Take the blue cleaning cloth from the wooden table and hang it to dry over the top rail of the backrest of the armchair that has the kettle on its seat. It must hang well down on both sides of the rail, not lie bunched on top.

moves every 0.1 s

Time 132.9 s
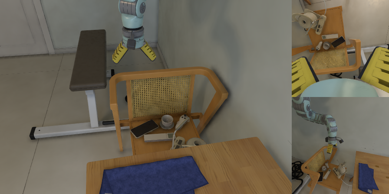C539 R490600425500600501401500487087e509543460

R500500500500500500497
R504498493e499504497
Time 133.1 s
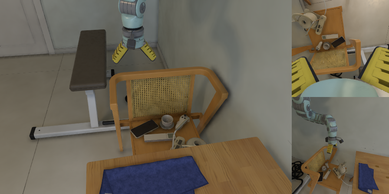C539 R490600425500600501401500487087e509543460

R509494483498500500492e499507490
R516490470497500499500
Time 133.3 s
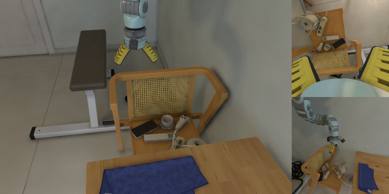C539 R492598421500600500401500487080e509544459

R521486460496500499490
R524483453496500499500
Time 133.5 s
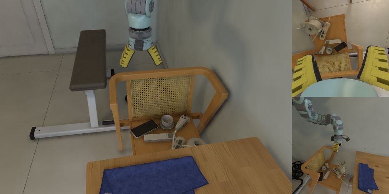C539 R497595412500600497401500486074e510543453

R524482452495499499492
R524480452495499499500
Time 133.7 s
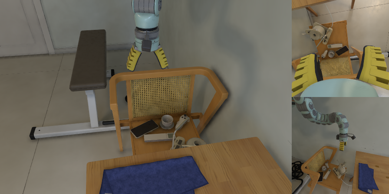C539 R502592402501600494401500486069e512542446

R525478453495500499492
R525477453495500499500
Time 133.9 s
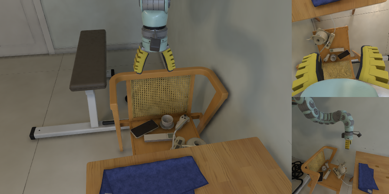C539 R507587392500600491401499486063e513539438

R525476454495499499490
R524473454495499499500
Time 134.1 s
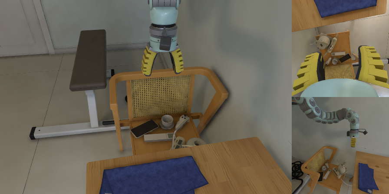C539 R512582382500599488401499485057e513536431

R524470455495499499489
R522468458495498499500
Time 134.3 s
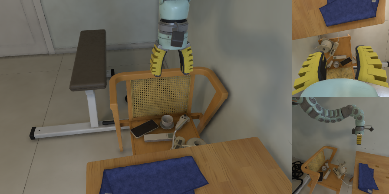C539 R517576373500599484401498485050e512532423

R520467462496498499500
R518466466498499499496
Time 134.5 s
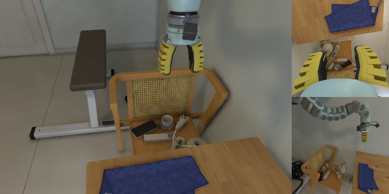C539 R520570365500598482401497484049e509526415

R516463471499499499500
R514461475499499499497
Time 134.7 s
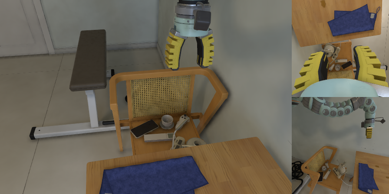C539 R523562359500598482401497483047e506519407

R512457479500499499500
R510455483502499499500
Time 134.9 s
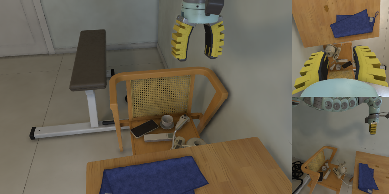C539 R525553355501598482402498483046e505510401

R507462487503499499500
R505475491505500499500e499458482
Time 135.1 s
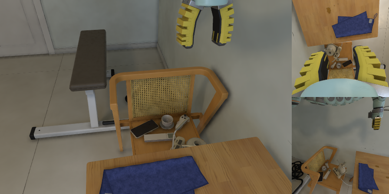C539 R527546353501599485402499482046e505501396

R503486495505500499500e500465488
R502491497e499479494
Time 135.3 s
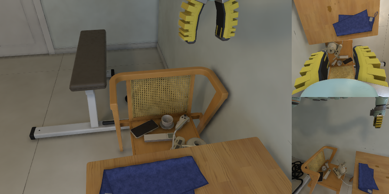C539 R527543351502599488402500483046e504493393

Re500495499
hold
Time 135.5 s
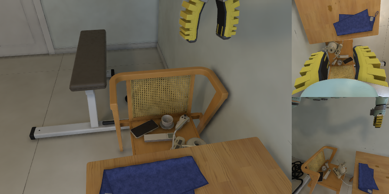C539 R527543352502599488402500482046e505491393

hold
R499501500
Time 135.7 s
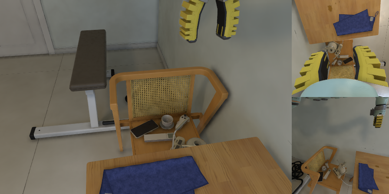C539 R527543352502599488402500482046e505492393

R499503500
R500507500e500508500
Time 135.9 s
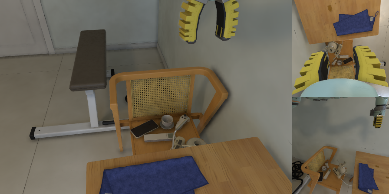C539 R527544352502599488402500482046e504492393

R500510500e500512500
R500514500e500514500
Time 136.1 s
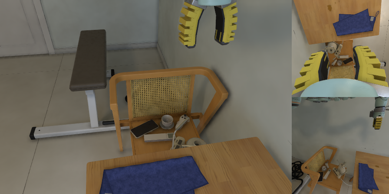C539 R527546352502599488402500482046e504495393

R500517499e500517500
R500522500e500522500
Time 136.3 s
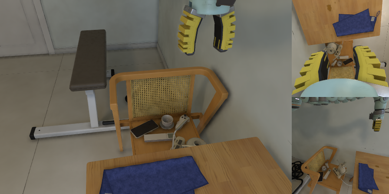C539 R527551352502599488402500482046e504498393

R500523501e499523501
R500526500e499525500
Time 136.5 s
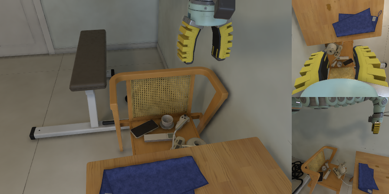C539 R527554352502599488402500482046e504503393

R500529500e500528500
R500528500e500527500
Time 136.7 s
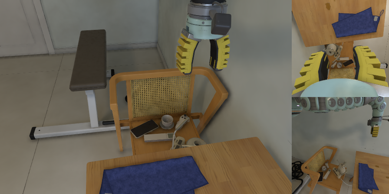C539 R527562352502599488402500482046e504508393

R500525500e500525500
R500520500e499521500
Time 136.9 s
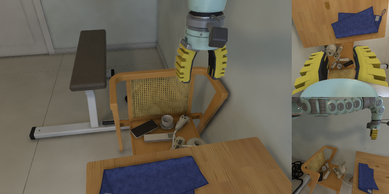C539 R527567352502599488402500482046e504514393

R500521500e500522500
Re500514500
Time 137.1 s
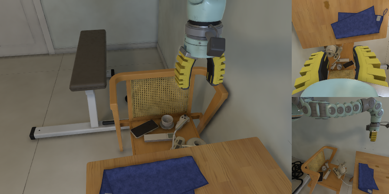C539 R527571352502599488402500482046e504518393

R500508500
Re499502500
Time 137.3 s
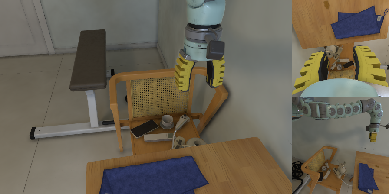C539 R527572352502599488402500482046e505519393

R500512500e499511500
R500519500e500520500
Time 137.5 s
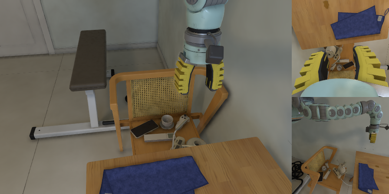C539 R527575352502599488402500482046e504521393

R500524500e501524500
R500523500e500524500
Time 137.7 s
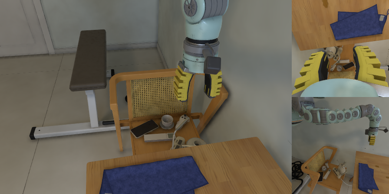C539 R527580352502599488402500482046e504526393

R500517500e500517501
R500518500e500518500
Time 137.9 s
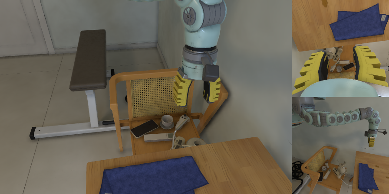C539 R527583352502599488402500482046e504530393

R500513500e500516500
R500511500e500511500
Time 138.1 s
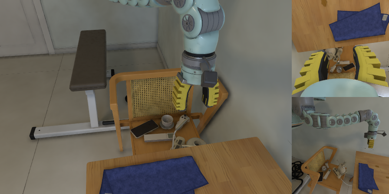C539 R527586352502599488402500482046e504534393

R501516500e500515500
R500523500e500522500
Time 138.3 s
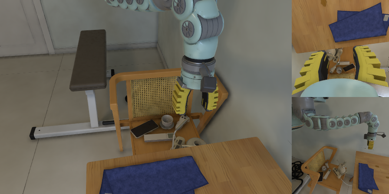C539 R527590352502599488402500482046e504536393

R500525501e500525500
R500515500e499515500
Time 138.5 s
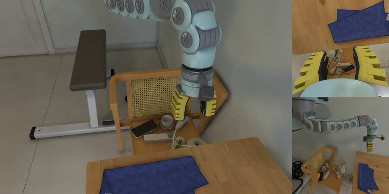C539 R527595352502599488402500482046e504542393

R500516500e499516500
R500516499e500516500
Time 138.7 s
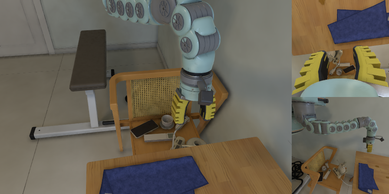C539 R527598352502599488402500482046e504544393

R500520500e500519500
R500521500e500522500
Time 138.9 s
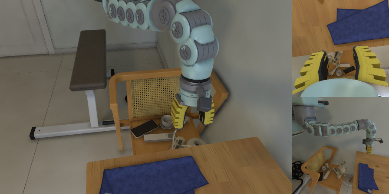C539 R527602352502599488402500482046e504548393

R500517500e500518500
R500517500e500517500
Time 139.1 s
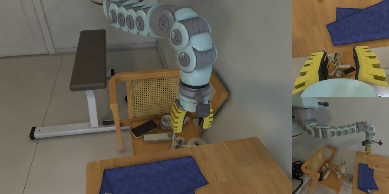C539 R527605352502599488402500482046e504552393

R500518500e499519500
R500523500e500523500
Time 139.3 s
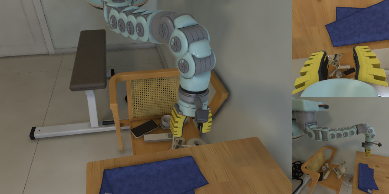C539 R527609352502599488402500482046e504556393

R500524500e500524500
R500525500e500524500
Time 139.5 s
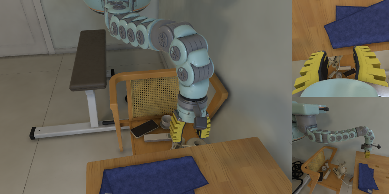C539 R527615352502599488402500482046e504561393

R500522500e500522500
R500521500e500521500
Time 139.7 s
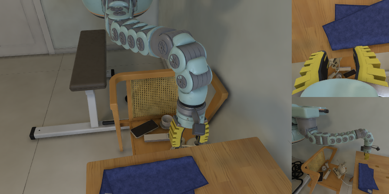C539 R527619352502599488402500482046e504566393

R500520500e500520501
R500521500e500522500
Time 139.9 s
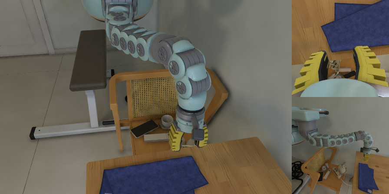C539 R527623352502599488402500482046e504570393

R500523500e500523500
R500523500e500523500
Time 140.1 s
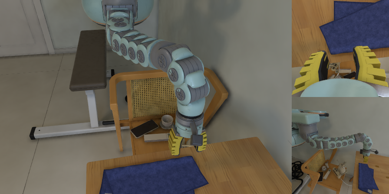C539 R527628352502599488402500482046e504575393

R500520500e500521500
R500516500e500519500
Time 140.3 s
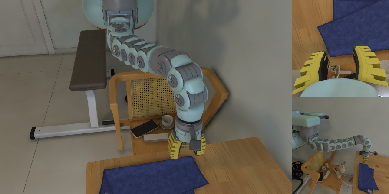C539 R527632352502599488402500482046e504580393

R500513500e500515500
R500509500e500510500
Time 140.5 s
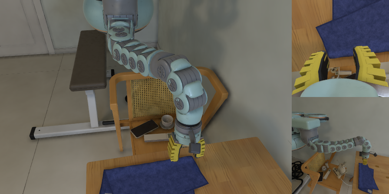C539 R527635352502599488402500482046e504583393

R500506500
hold
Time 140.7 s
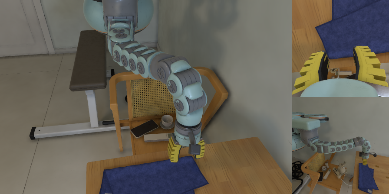C539 R527636352502599488402500482046e504584393

hold
hold
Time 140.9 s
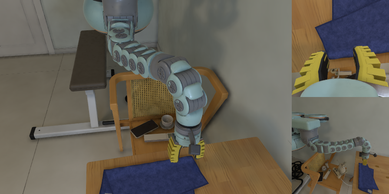C539 R527636352502599488402500482046e504584393

hold
hold
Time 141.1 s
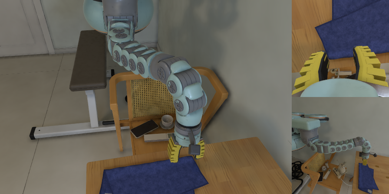C539 R527636352502599488402500482046e504584393

hold
hold
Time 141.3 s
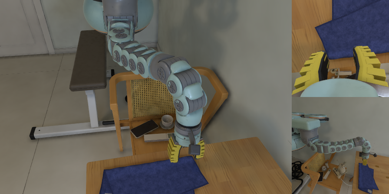C539 R527636352502599488402500482046e504584393

hold
hold
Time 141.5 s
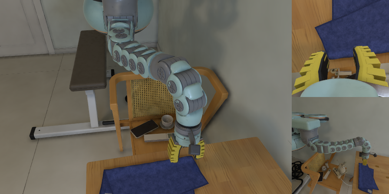C539 R527636352502599488402500482046e504584393

R499509499
R499518499
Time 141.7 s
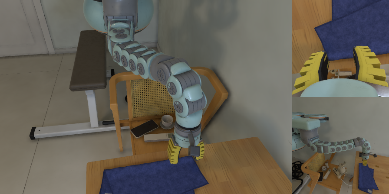C539 R527638351502599488402500482046e504585393

R499524500
R500524500
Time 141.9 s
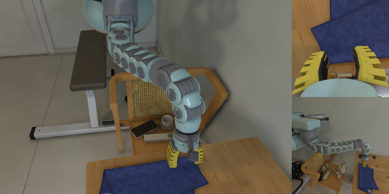C539 R527643351502599488402500482046e504588392

R499523500
R499521500
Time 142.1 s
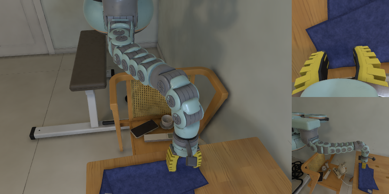C539 R527648352502599488402500482046e504590392

R500518499
R501514499
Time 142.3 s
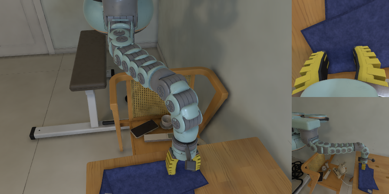C539 R527651351502599488402500482046e505593392

R501507500
hold
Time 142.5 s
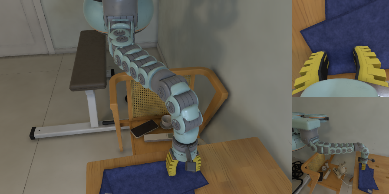C539 R527652351502599488402500482046e505593392

hold
R500503501500501500490
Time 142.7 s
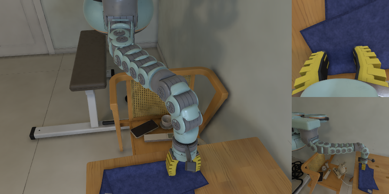C539 R527652351502599488402500482046e505593392

R500503501500501500490
R500503501500500500490
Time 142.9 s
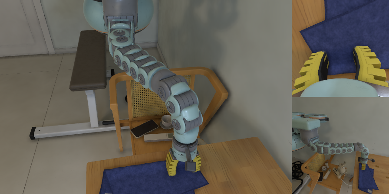C539 R527652351502599488401500483046e505593393

hold
hold
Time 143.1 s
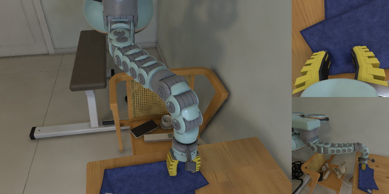C539 R527652351502599488402500483039e505593393

R500504501501500500490
R500504501501500500490
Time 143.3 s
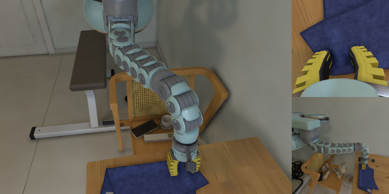C539 R527652351502599488402500482032e505593392

R500504502500500500490
R499504502500500500490
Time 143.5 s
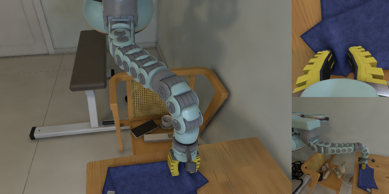C539 R527652351502599488402500482026e505593392

R499504502500500500490
R500503502500500500490
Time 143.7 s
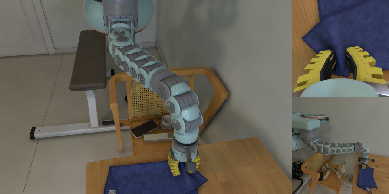C539 R527652351502599488402500482018e505593392

R500503502500500500490
R499503501501500500492
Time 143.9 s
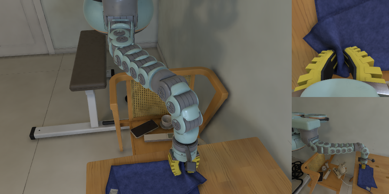C539 R527652351502599487402500482012e505593393

R500503501501500500493
R500503501500500499495
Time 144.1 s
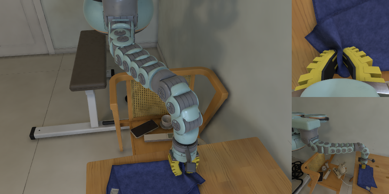C539 R527652351502599488402500482005e505593392

hold
hold
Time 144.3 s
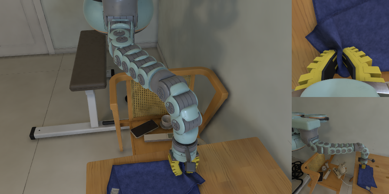C539 R527652351503599488402500482005e505593392

hold
hold
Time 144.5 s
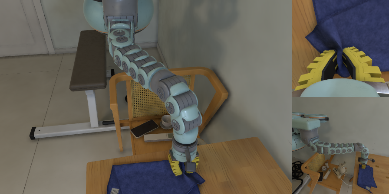C539 R527652351503599488402500482005e504593392

hold
hold
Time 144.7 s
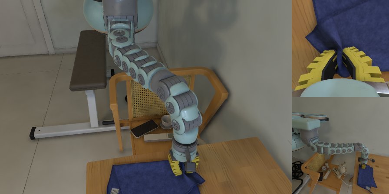C539 R527652351503599488402500482005e504593392

hold
hold
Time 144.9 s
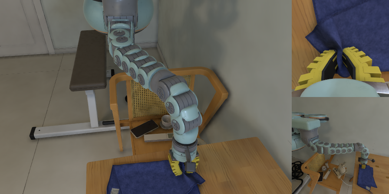C539 R527652351503599488402500482005e504593392

hold
hold
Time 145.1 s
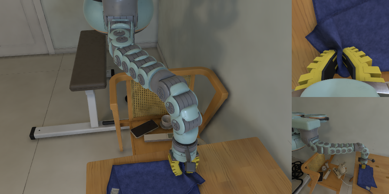C539 R527652351503599488402500482005e504593392

hold
hold
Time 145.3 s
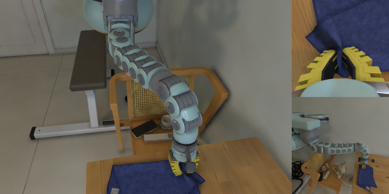C539 R527652351503599488402500482005e504593392

hold
hold
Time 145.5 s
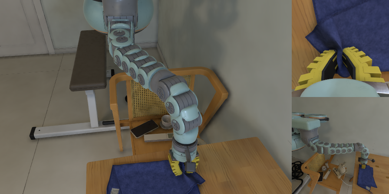C539 R527652351503599488402500482005e504593392

hold
hold
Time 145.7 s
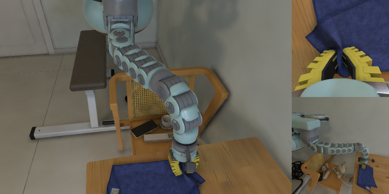C539 R527652351503599488402500482005e504593392

hold
hold
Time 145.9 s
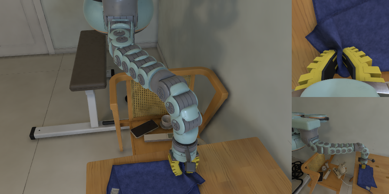C539 R527652351503599488402500482005e504593392

hold
hold
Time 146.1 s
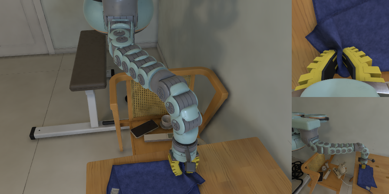C539 R527652351503599488402500482005e504593392

hold
hold
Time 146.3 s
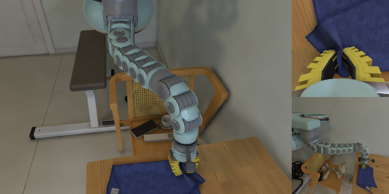C539 R527652351503599488402500482005e504593392

hold
hold
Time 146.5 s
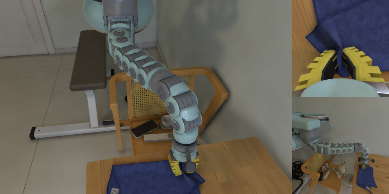C539 R527652351503599488402500482005e504593392

hold
hold
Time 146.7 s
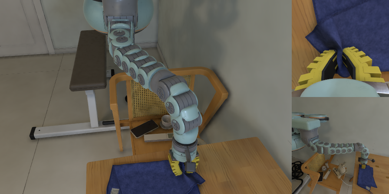C539 R527652351503599488402500482005e504593392

hold
hold
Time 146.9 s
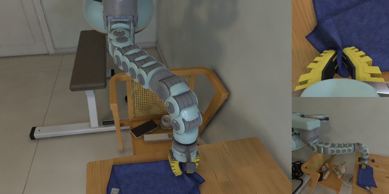C539 R527652351503599488402500482005e504593392

hold
hold
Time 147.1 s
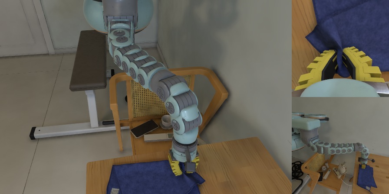C539 R527652351503599488402500482005e504593392

hold
hold
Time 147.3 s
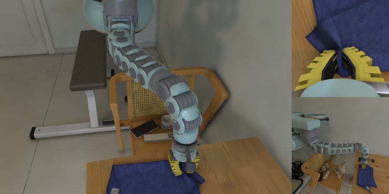C539 R527652351503599488402500482005e504593392

hold
hold
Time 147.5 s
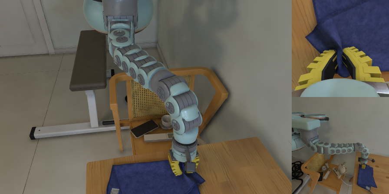C539 R527652351503599488402500482005e504593392

hold
hold
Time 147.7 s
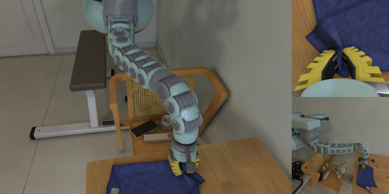C539 R527652351503599488402500482005e504593392

hold
R500501502
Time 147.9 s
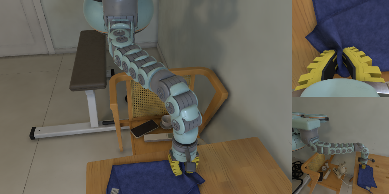C539 R527652351503599488402500482005e504593392

R500498502
R500493501e501491500
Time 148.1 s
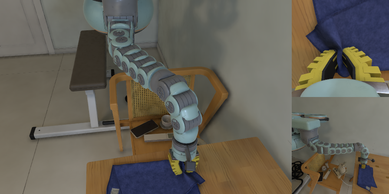C539 R527651352503599488402500482005e504593393

R500487500e502483499
R501480499e501478500
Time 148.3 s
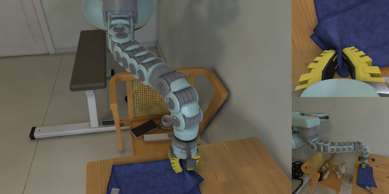C539 R527648351503599488402500482004e505590392

R500477499e501477500
R500473500e500473500
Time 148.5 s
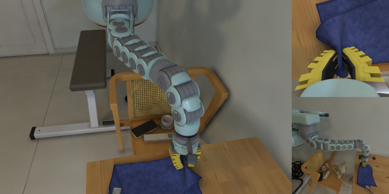C539 R527643351503599488402500482004e505585392

R500470500e500472500
R500469500e500472500
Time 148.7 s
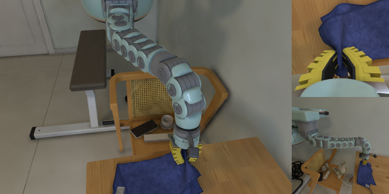C539 R527636351503599488402500482004e505579392

R500472500e500474500
R500475500e501475500
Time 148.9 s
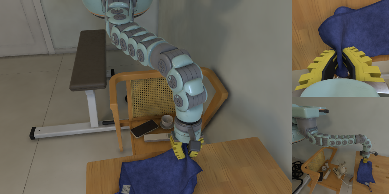C539 R527632351503599488402500482004e504574392

R500477500e501476500
R500475500e501475500
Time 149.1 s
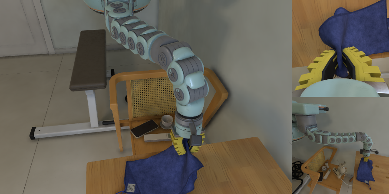C539 R527626351503599488402500482004e504569392

R500475500e500476500
R500476500e500476500
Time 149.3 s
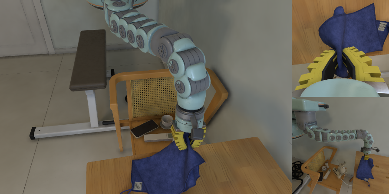C539 R527620351503599488402501482004e504564392

R500477501e501476500
R500477500e501476500
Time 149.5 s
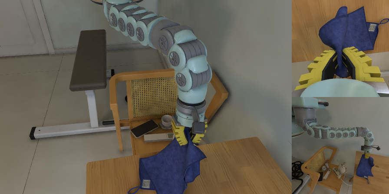C539 R527615351503599488402500482004e504559392

R500476500e501476500
R500477500e501476500
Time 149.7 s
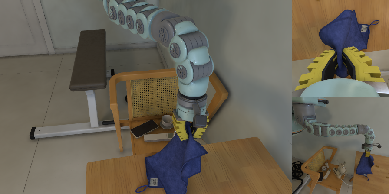C539 R527610351503599488402500482004e504554392

R500476500e500476500
R500477500e501477500
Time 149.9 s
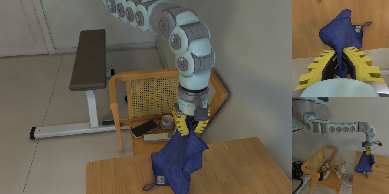C539 R527605351503599488402501482004e504549392

R500476500e501476500
R500476500e501476500
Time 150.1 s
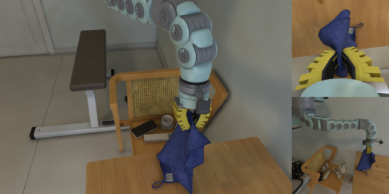C539 R527601351503599488402500482004e504544392

R500476500e500476500
R500479500e501477500
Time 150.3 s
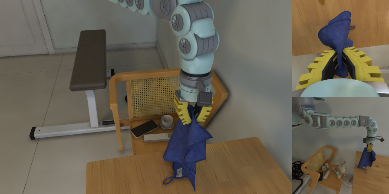C539 R527596351503599488402500482004e504539392

R499483500e501479500
R500487500e500486500
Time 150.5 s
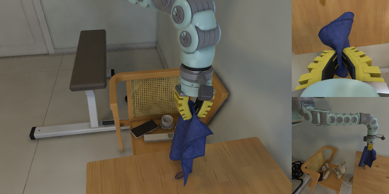C539 R527592351503599488402500482004e505534392

R500493500e500492501
R500498501e500498501
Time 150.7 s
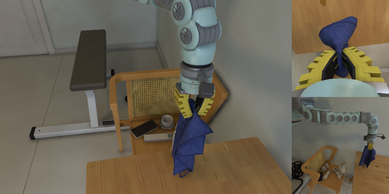C539 R527592351503599488402500482004e505533392

hold
hold
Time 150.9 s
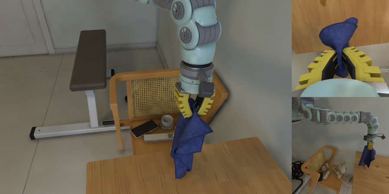C539 R527591351503599488402501482004e505532393

hold
hold
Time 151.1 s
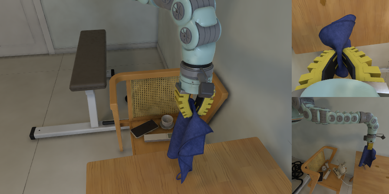C539 R527591352503599488402500482004e505532393

hold
hold
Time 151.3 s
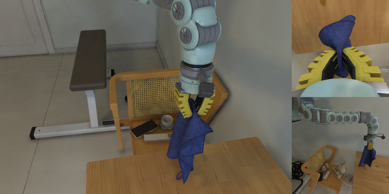C539 R527591351503599488402500482004e505532393

hold
hold
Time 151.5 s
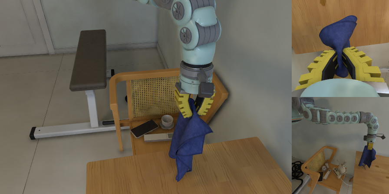C539 R527591351503599488402500482004e505532393

hold
hold
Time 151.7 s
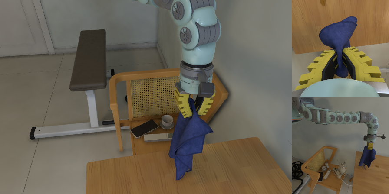C539 R527591351503599488402500482004e505532393

hold
hold
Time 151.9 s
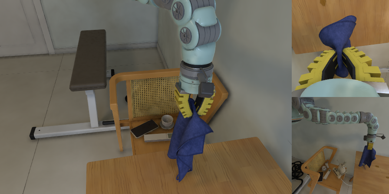C539 R527591351503599488402500482004e505532393

hold
hold
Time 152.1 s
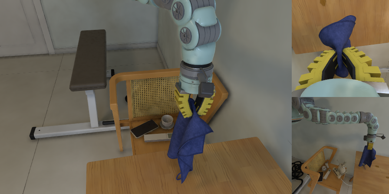C539 R527591351503599488402500482004e505532393

hold
hold
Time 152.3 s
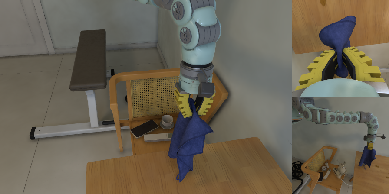C539 R527591351503599488402500482004e505532393

hold
hold
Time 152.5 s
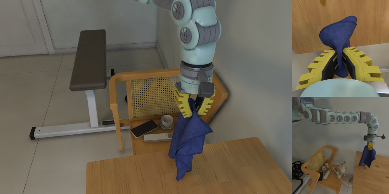C539 R527591351503599488402500482004e505532393

hold
R501500501
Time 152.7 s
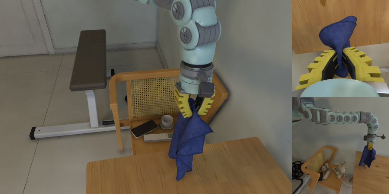C539 R527591351503599488402500482004e505532393

R504502506498498500500
R508505512496496499500
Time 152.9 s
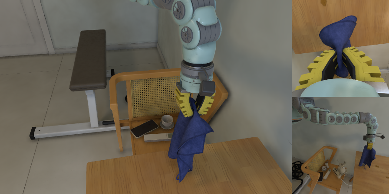C539 R528592353503599486402500480004e504533393

R511507517494494498500e498526524
R513507520492493497500e503532531
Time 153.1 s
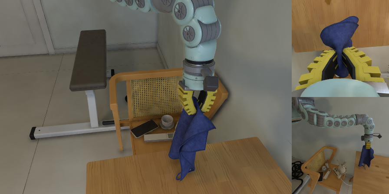C539 R531593357505598481403501476004e504538398

R514507521492494496500e508530535
R514505518492494496500e512523534
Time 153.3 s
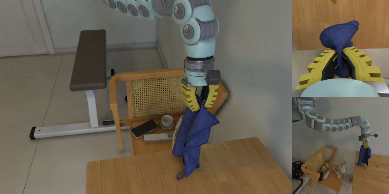C539 R534594361509597476404502472004e505544405

R512504515492495496500e517521536
R510505515493495497500e523521537
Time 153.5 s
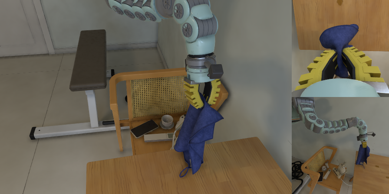C539 R536595364513595471405504468004e508549413

R509507518493495498500e527519538
R511508522492494499500e528517542
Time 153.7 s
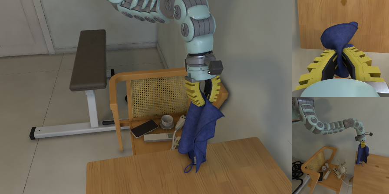C539 R538596368516593467407504464004e514553420

R512509526492493499500e524515544
R513509531492492499500e521514544
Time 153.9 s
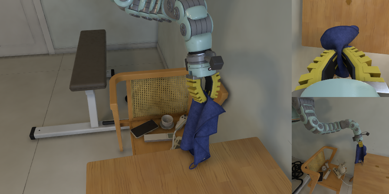C539 R540598373519591463409503459004e519556429

R513507538493491501500e518511550
R514505545493489502500e516513553
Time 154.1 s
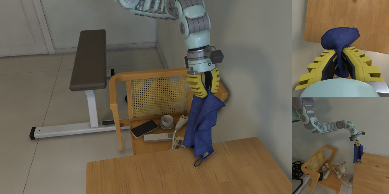C539 R543599382522589460412501453004e523558439

R512502549495488505500e512515550
R511498551496488507500e508513547
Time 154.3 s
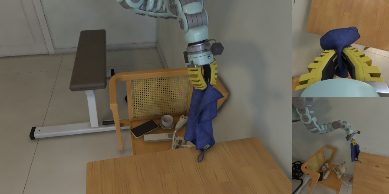C539 R544600392522589459416496446004e525561450

R511495552498487509500
R510495555500486510500
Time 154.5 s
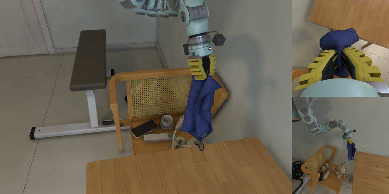C539 R546599403520590460422490439004e526562460

R507495556500486511500
R506495557501486511500
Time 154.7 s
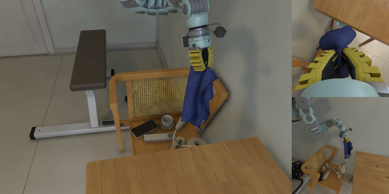C539 R546598411517591462427486433004e526562469

R505495557503485512500e499492541
R503496555505485512500e499490536
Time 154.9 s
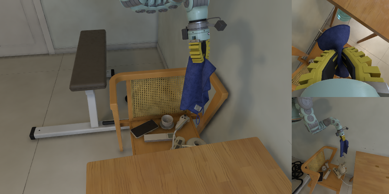C539 R547597426513593466438481424004e526561478

R502498555507485512500e498493532
R501500554507485511500e496496529
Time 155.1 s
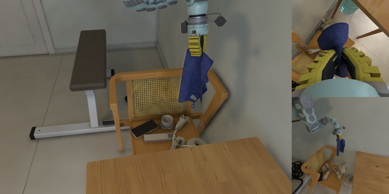C539 R546597437508596472447480417004e525559485

R499504554508485511500e493497528
R497508554508485511500e490498527
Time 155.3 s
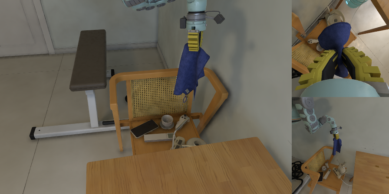C539 R546598448503597477458481411004e524559491

R494514554508485510500
R491520552509485509500
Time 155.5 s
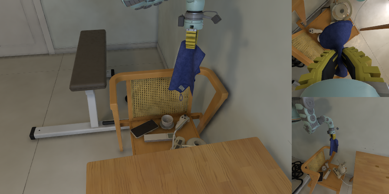C539 R544602459498599483468483407004e521559496

R488526550509487507500
R486528546509488504500e474515515
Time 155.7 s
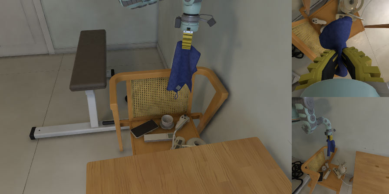C539 R541607469495599489478488403004e516560501

R484531544508488503500e471517513
R482532542507489503500e469519510
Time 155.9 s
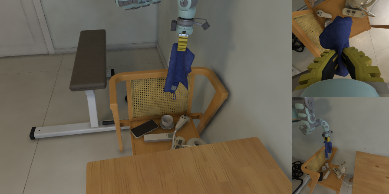C539 R538614477493600494486493401004e510564503

R481533542506490502500e468518509
R480534540505490502500e468519506
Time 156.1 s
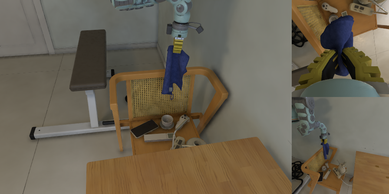C539 R534621486492600497493496400004e503568505

R480535540505491501500e469520504
R480534539504491499500e468521502
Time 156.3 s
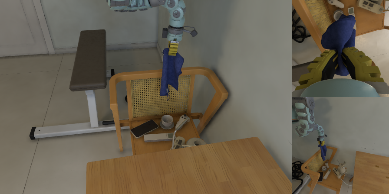C539 R529629494491600500500500400004e497572506

R481535539502492497500e470518503
R484535540501494496500e473516503
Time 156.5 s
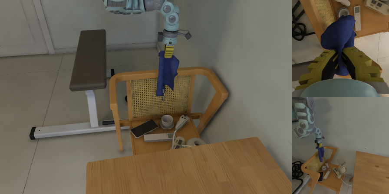C539 R525636502493600500505500400004e491576507

R487533543501495495500e479514505
R489531544501496494500
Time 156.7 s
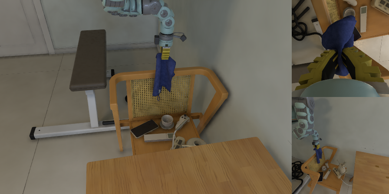C539 R522643511496600500509500400004e486579508

R493527545501497494500
R495525545501498494500
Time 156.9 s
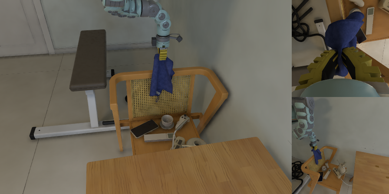C539 R521649520499600500511500401004e484581510

R498525542501498493500
R497529539503497494500
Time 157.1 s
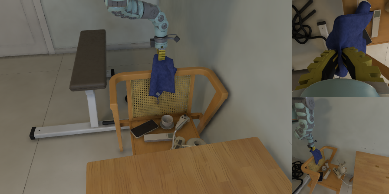C539 R520655529504600500512499401004e485583511

R498533530505498495500e514520496
R499534522506498497500e519521491
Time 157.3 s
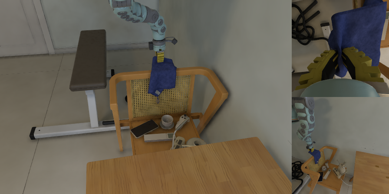C539 R519661534506600502513501401004e488587511

R500531512505499498500
R500525507504499499500
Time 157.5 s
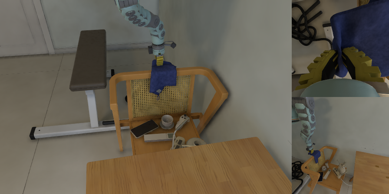C539 R518669537507600505514504401004e493591509

R501515503
R502505501
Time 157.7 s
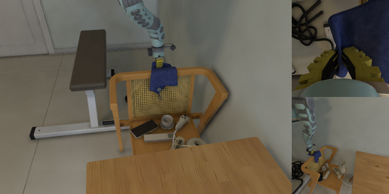C539 R518672537507600507515506401004e497592509

hold
R501500500501500500500
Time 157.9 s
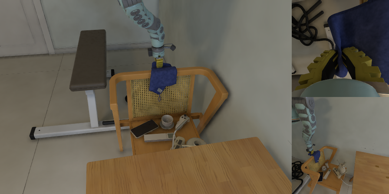C539 R518671537507599507515506401004e497592509

hold
R501500500
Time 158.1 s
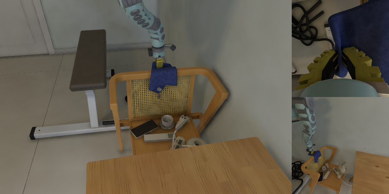C539 R518672537507599508515506401004e497592508

hold
hold
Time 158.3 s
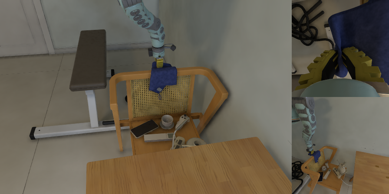C539 R519671537507599508515507401004e497592508

hold
hold
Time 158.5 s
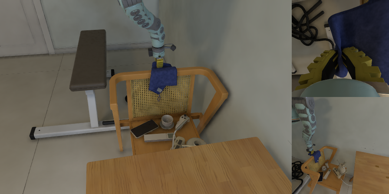C539 R519671537507599508515507401004e497592508

hold
hold
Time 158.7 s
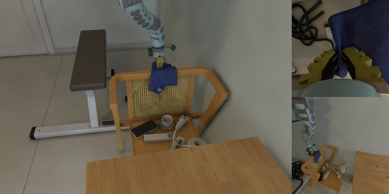C539 R519671537507599508515507401004e497592508

hold
hold
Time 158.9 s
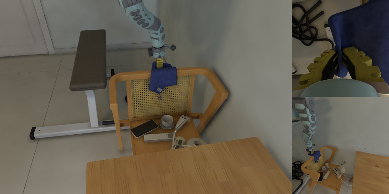C539 R519671537507599508515507401004e497592508

hold
hold
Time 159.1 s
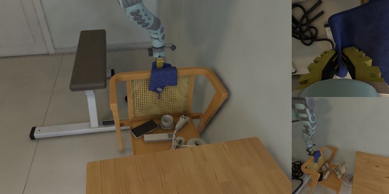C539 R519671537507599508515506401004e497592508

hold
hold
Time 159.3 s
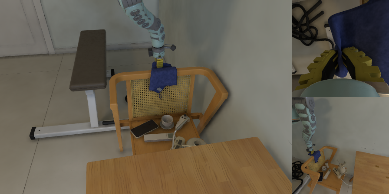C539 R519671537507599508515506401004e497592508

hold
hold
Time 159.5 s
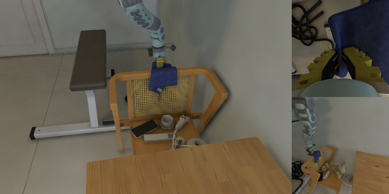C539 R519671537507599508515506401004e497592508

hold
hold
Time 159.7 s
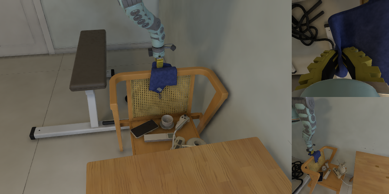C539 R519671537507599508515507401004e497592508

hold
hold
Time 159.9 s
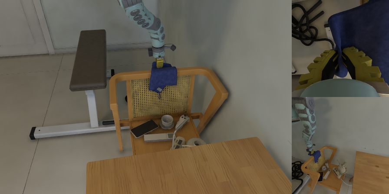C539 R519671537507599508515506401004e497592508

hold
hold
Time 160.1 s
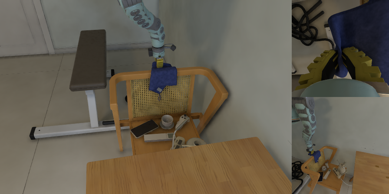C539 R519671537507599508515506401004e497592508

hold
hold
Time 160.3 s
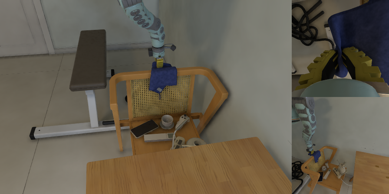C539 R519671537507599508515506401004e497592508

hold
hold
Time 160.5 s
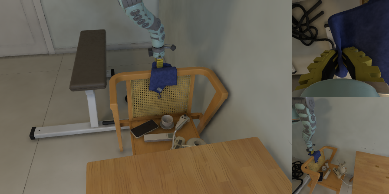C539 R519671537507599508515506401004e497592508

hold
hold
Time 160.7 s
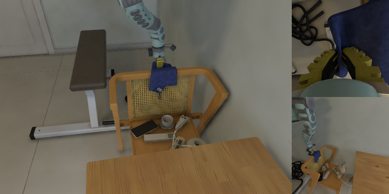C539 R519671537507599508515506401004e497592508

hold
hold
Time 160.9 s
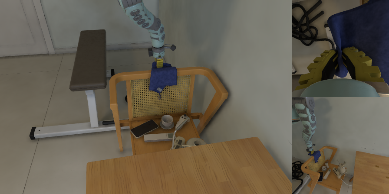C539 R519671537507599508515506401004e497592508

hold
hold
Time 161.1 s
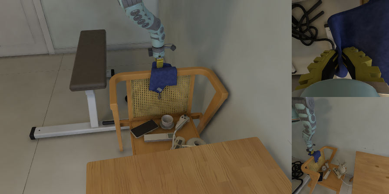C539 R519671537507599508515506401004e497592508

hold
hold
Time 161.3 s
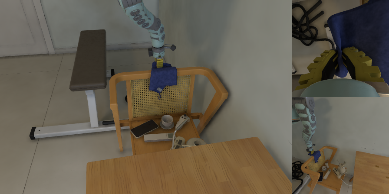C539 R519671537507599508515506401004e497592508

hold
hold
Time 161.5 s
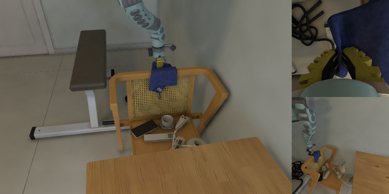C539 R519671537507599508515506401004e497592508

hold
R500500500500500500529
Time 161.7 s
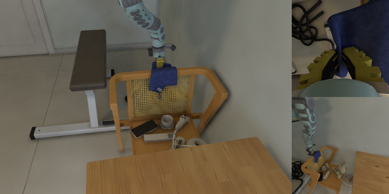C539 R519671537507599508515506401004e497592508

hold
hold
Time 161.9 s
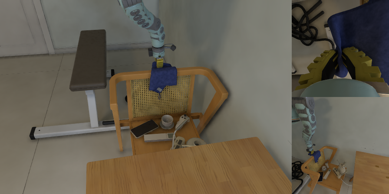C539 R519671537507599508515506401007e497592508

hold
hold
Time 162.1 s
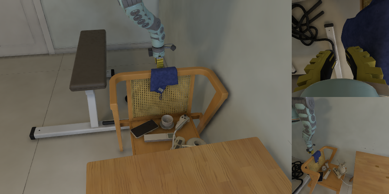C539 R519671537507599508515506401025e497592508

hold
hold
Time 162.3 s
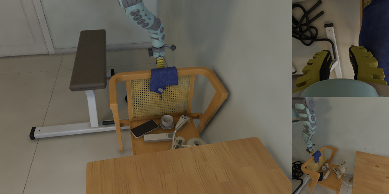C539 R519671537507599508515506401033e497592508

hold
R500497501499500500504
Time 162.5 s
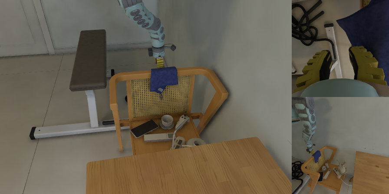C539 R519671537507599507515506401034e497592508

R500486504496500502500
R500474508493501505531
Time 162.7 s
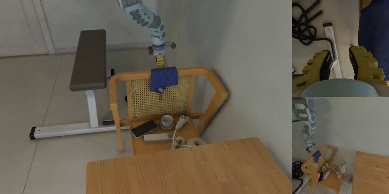C539 R518668538505600504515503401034e496591510

R500464511492501506500
R501459511491501506540
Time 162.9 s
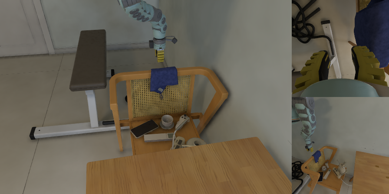C539 R519660540501600499514499401046e497587513

R499457510492501506540
R501457509493501505536
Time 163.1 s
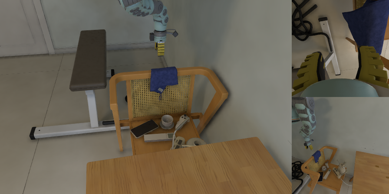C539 R519653542498600495513495401059e497582517

R500464506495500504500
R500473504496500503500
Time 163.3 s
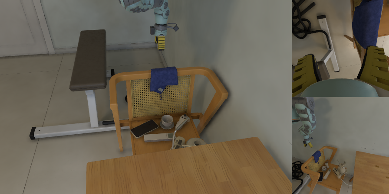C539 R519644543495599491513492401079e497578519

R500486502
hold
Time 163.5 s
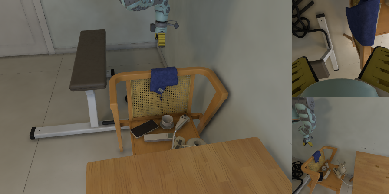C539 R519642544494599490513491401086e497576520

hold
hold
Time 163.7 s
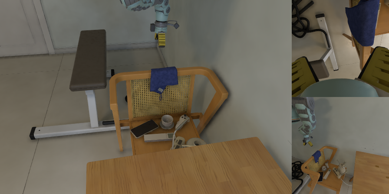C539 R519642544494599489513490401087e497576520

hold
hold
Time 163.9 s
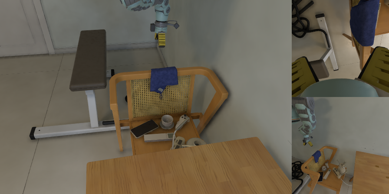C539 R519642544494599489513490401087e497576520

hold
hold
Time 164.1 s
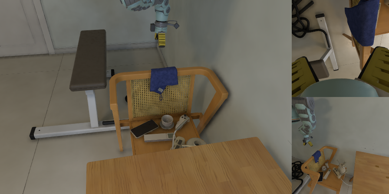C539 R519642544494599489513490401087e497576520

hold
hold
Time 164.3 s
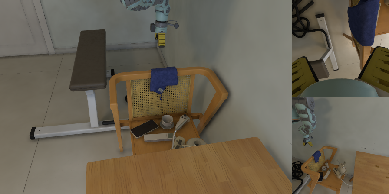C539 R519642544493599489513490401087e497576520

hold
hold
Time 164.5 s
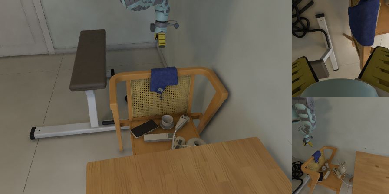C539 R519642544493599489513490401087e497576520

hold
hold
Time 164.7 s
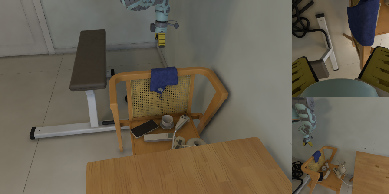C539 R519642544493599489513490401087e497576520

hold
hold
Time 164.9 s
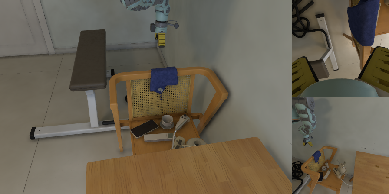C539 R519642544493599489513490401087e497576520

hold
hold
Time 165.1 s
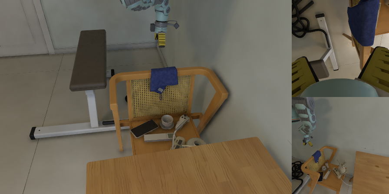C539 R519642544493599489513490401087e497576520

hold
hold
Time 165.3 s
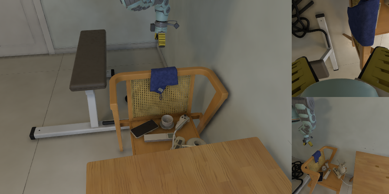C539 R519642544493599489513490401087e497576520

hold
hold
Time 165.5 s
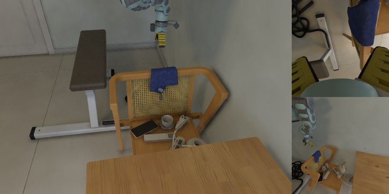C539 R519642544493599489513490401087e497576520

hold
hold
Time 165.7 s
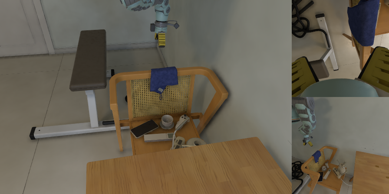C539 R519642544493599489513490401087e497576520

hold
hold
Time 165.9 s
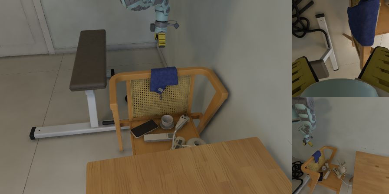C539 R519642544493599489513490401087e497576520

hold
hold
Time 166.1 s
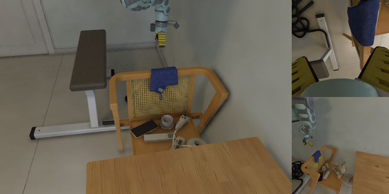C539 R519642544494599489513490401087e497576520

done
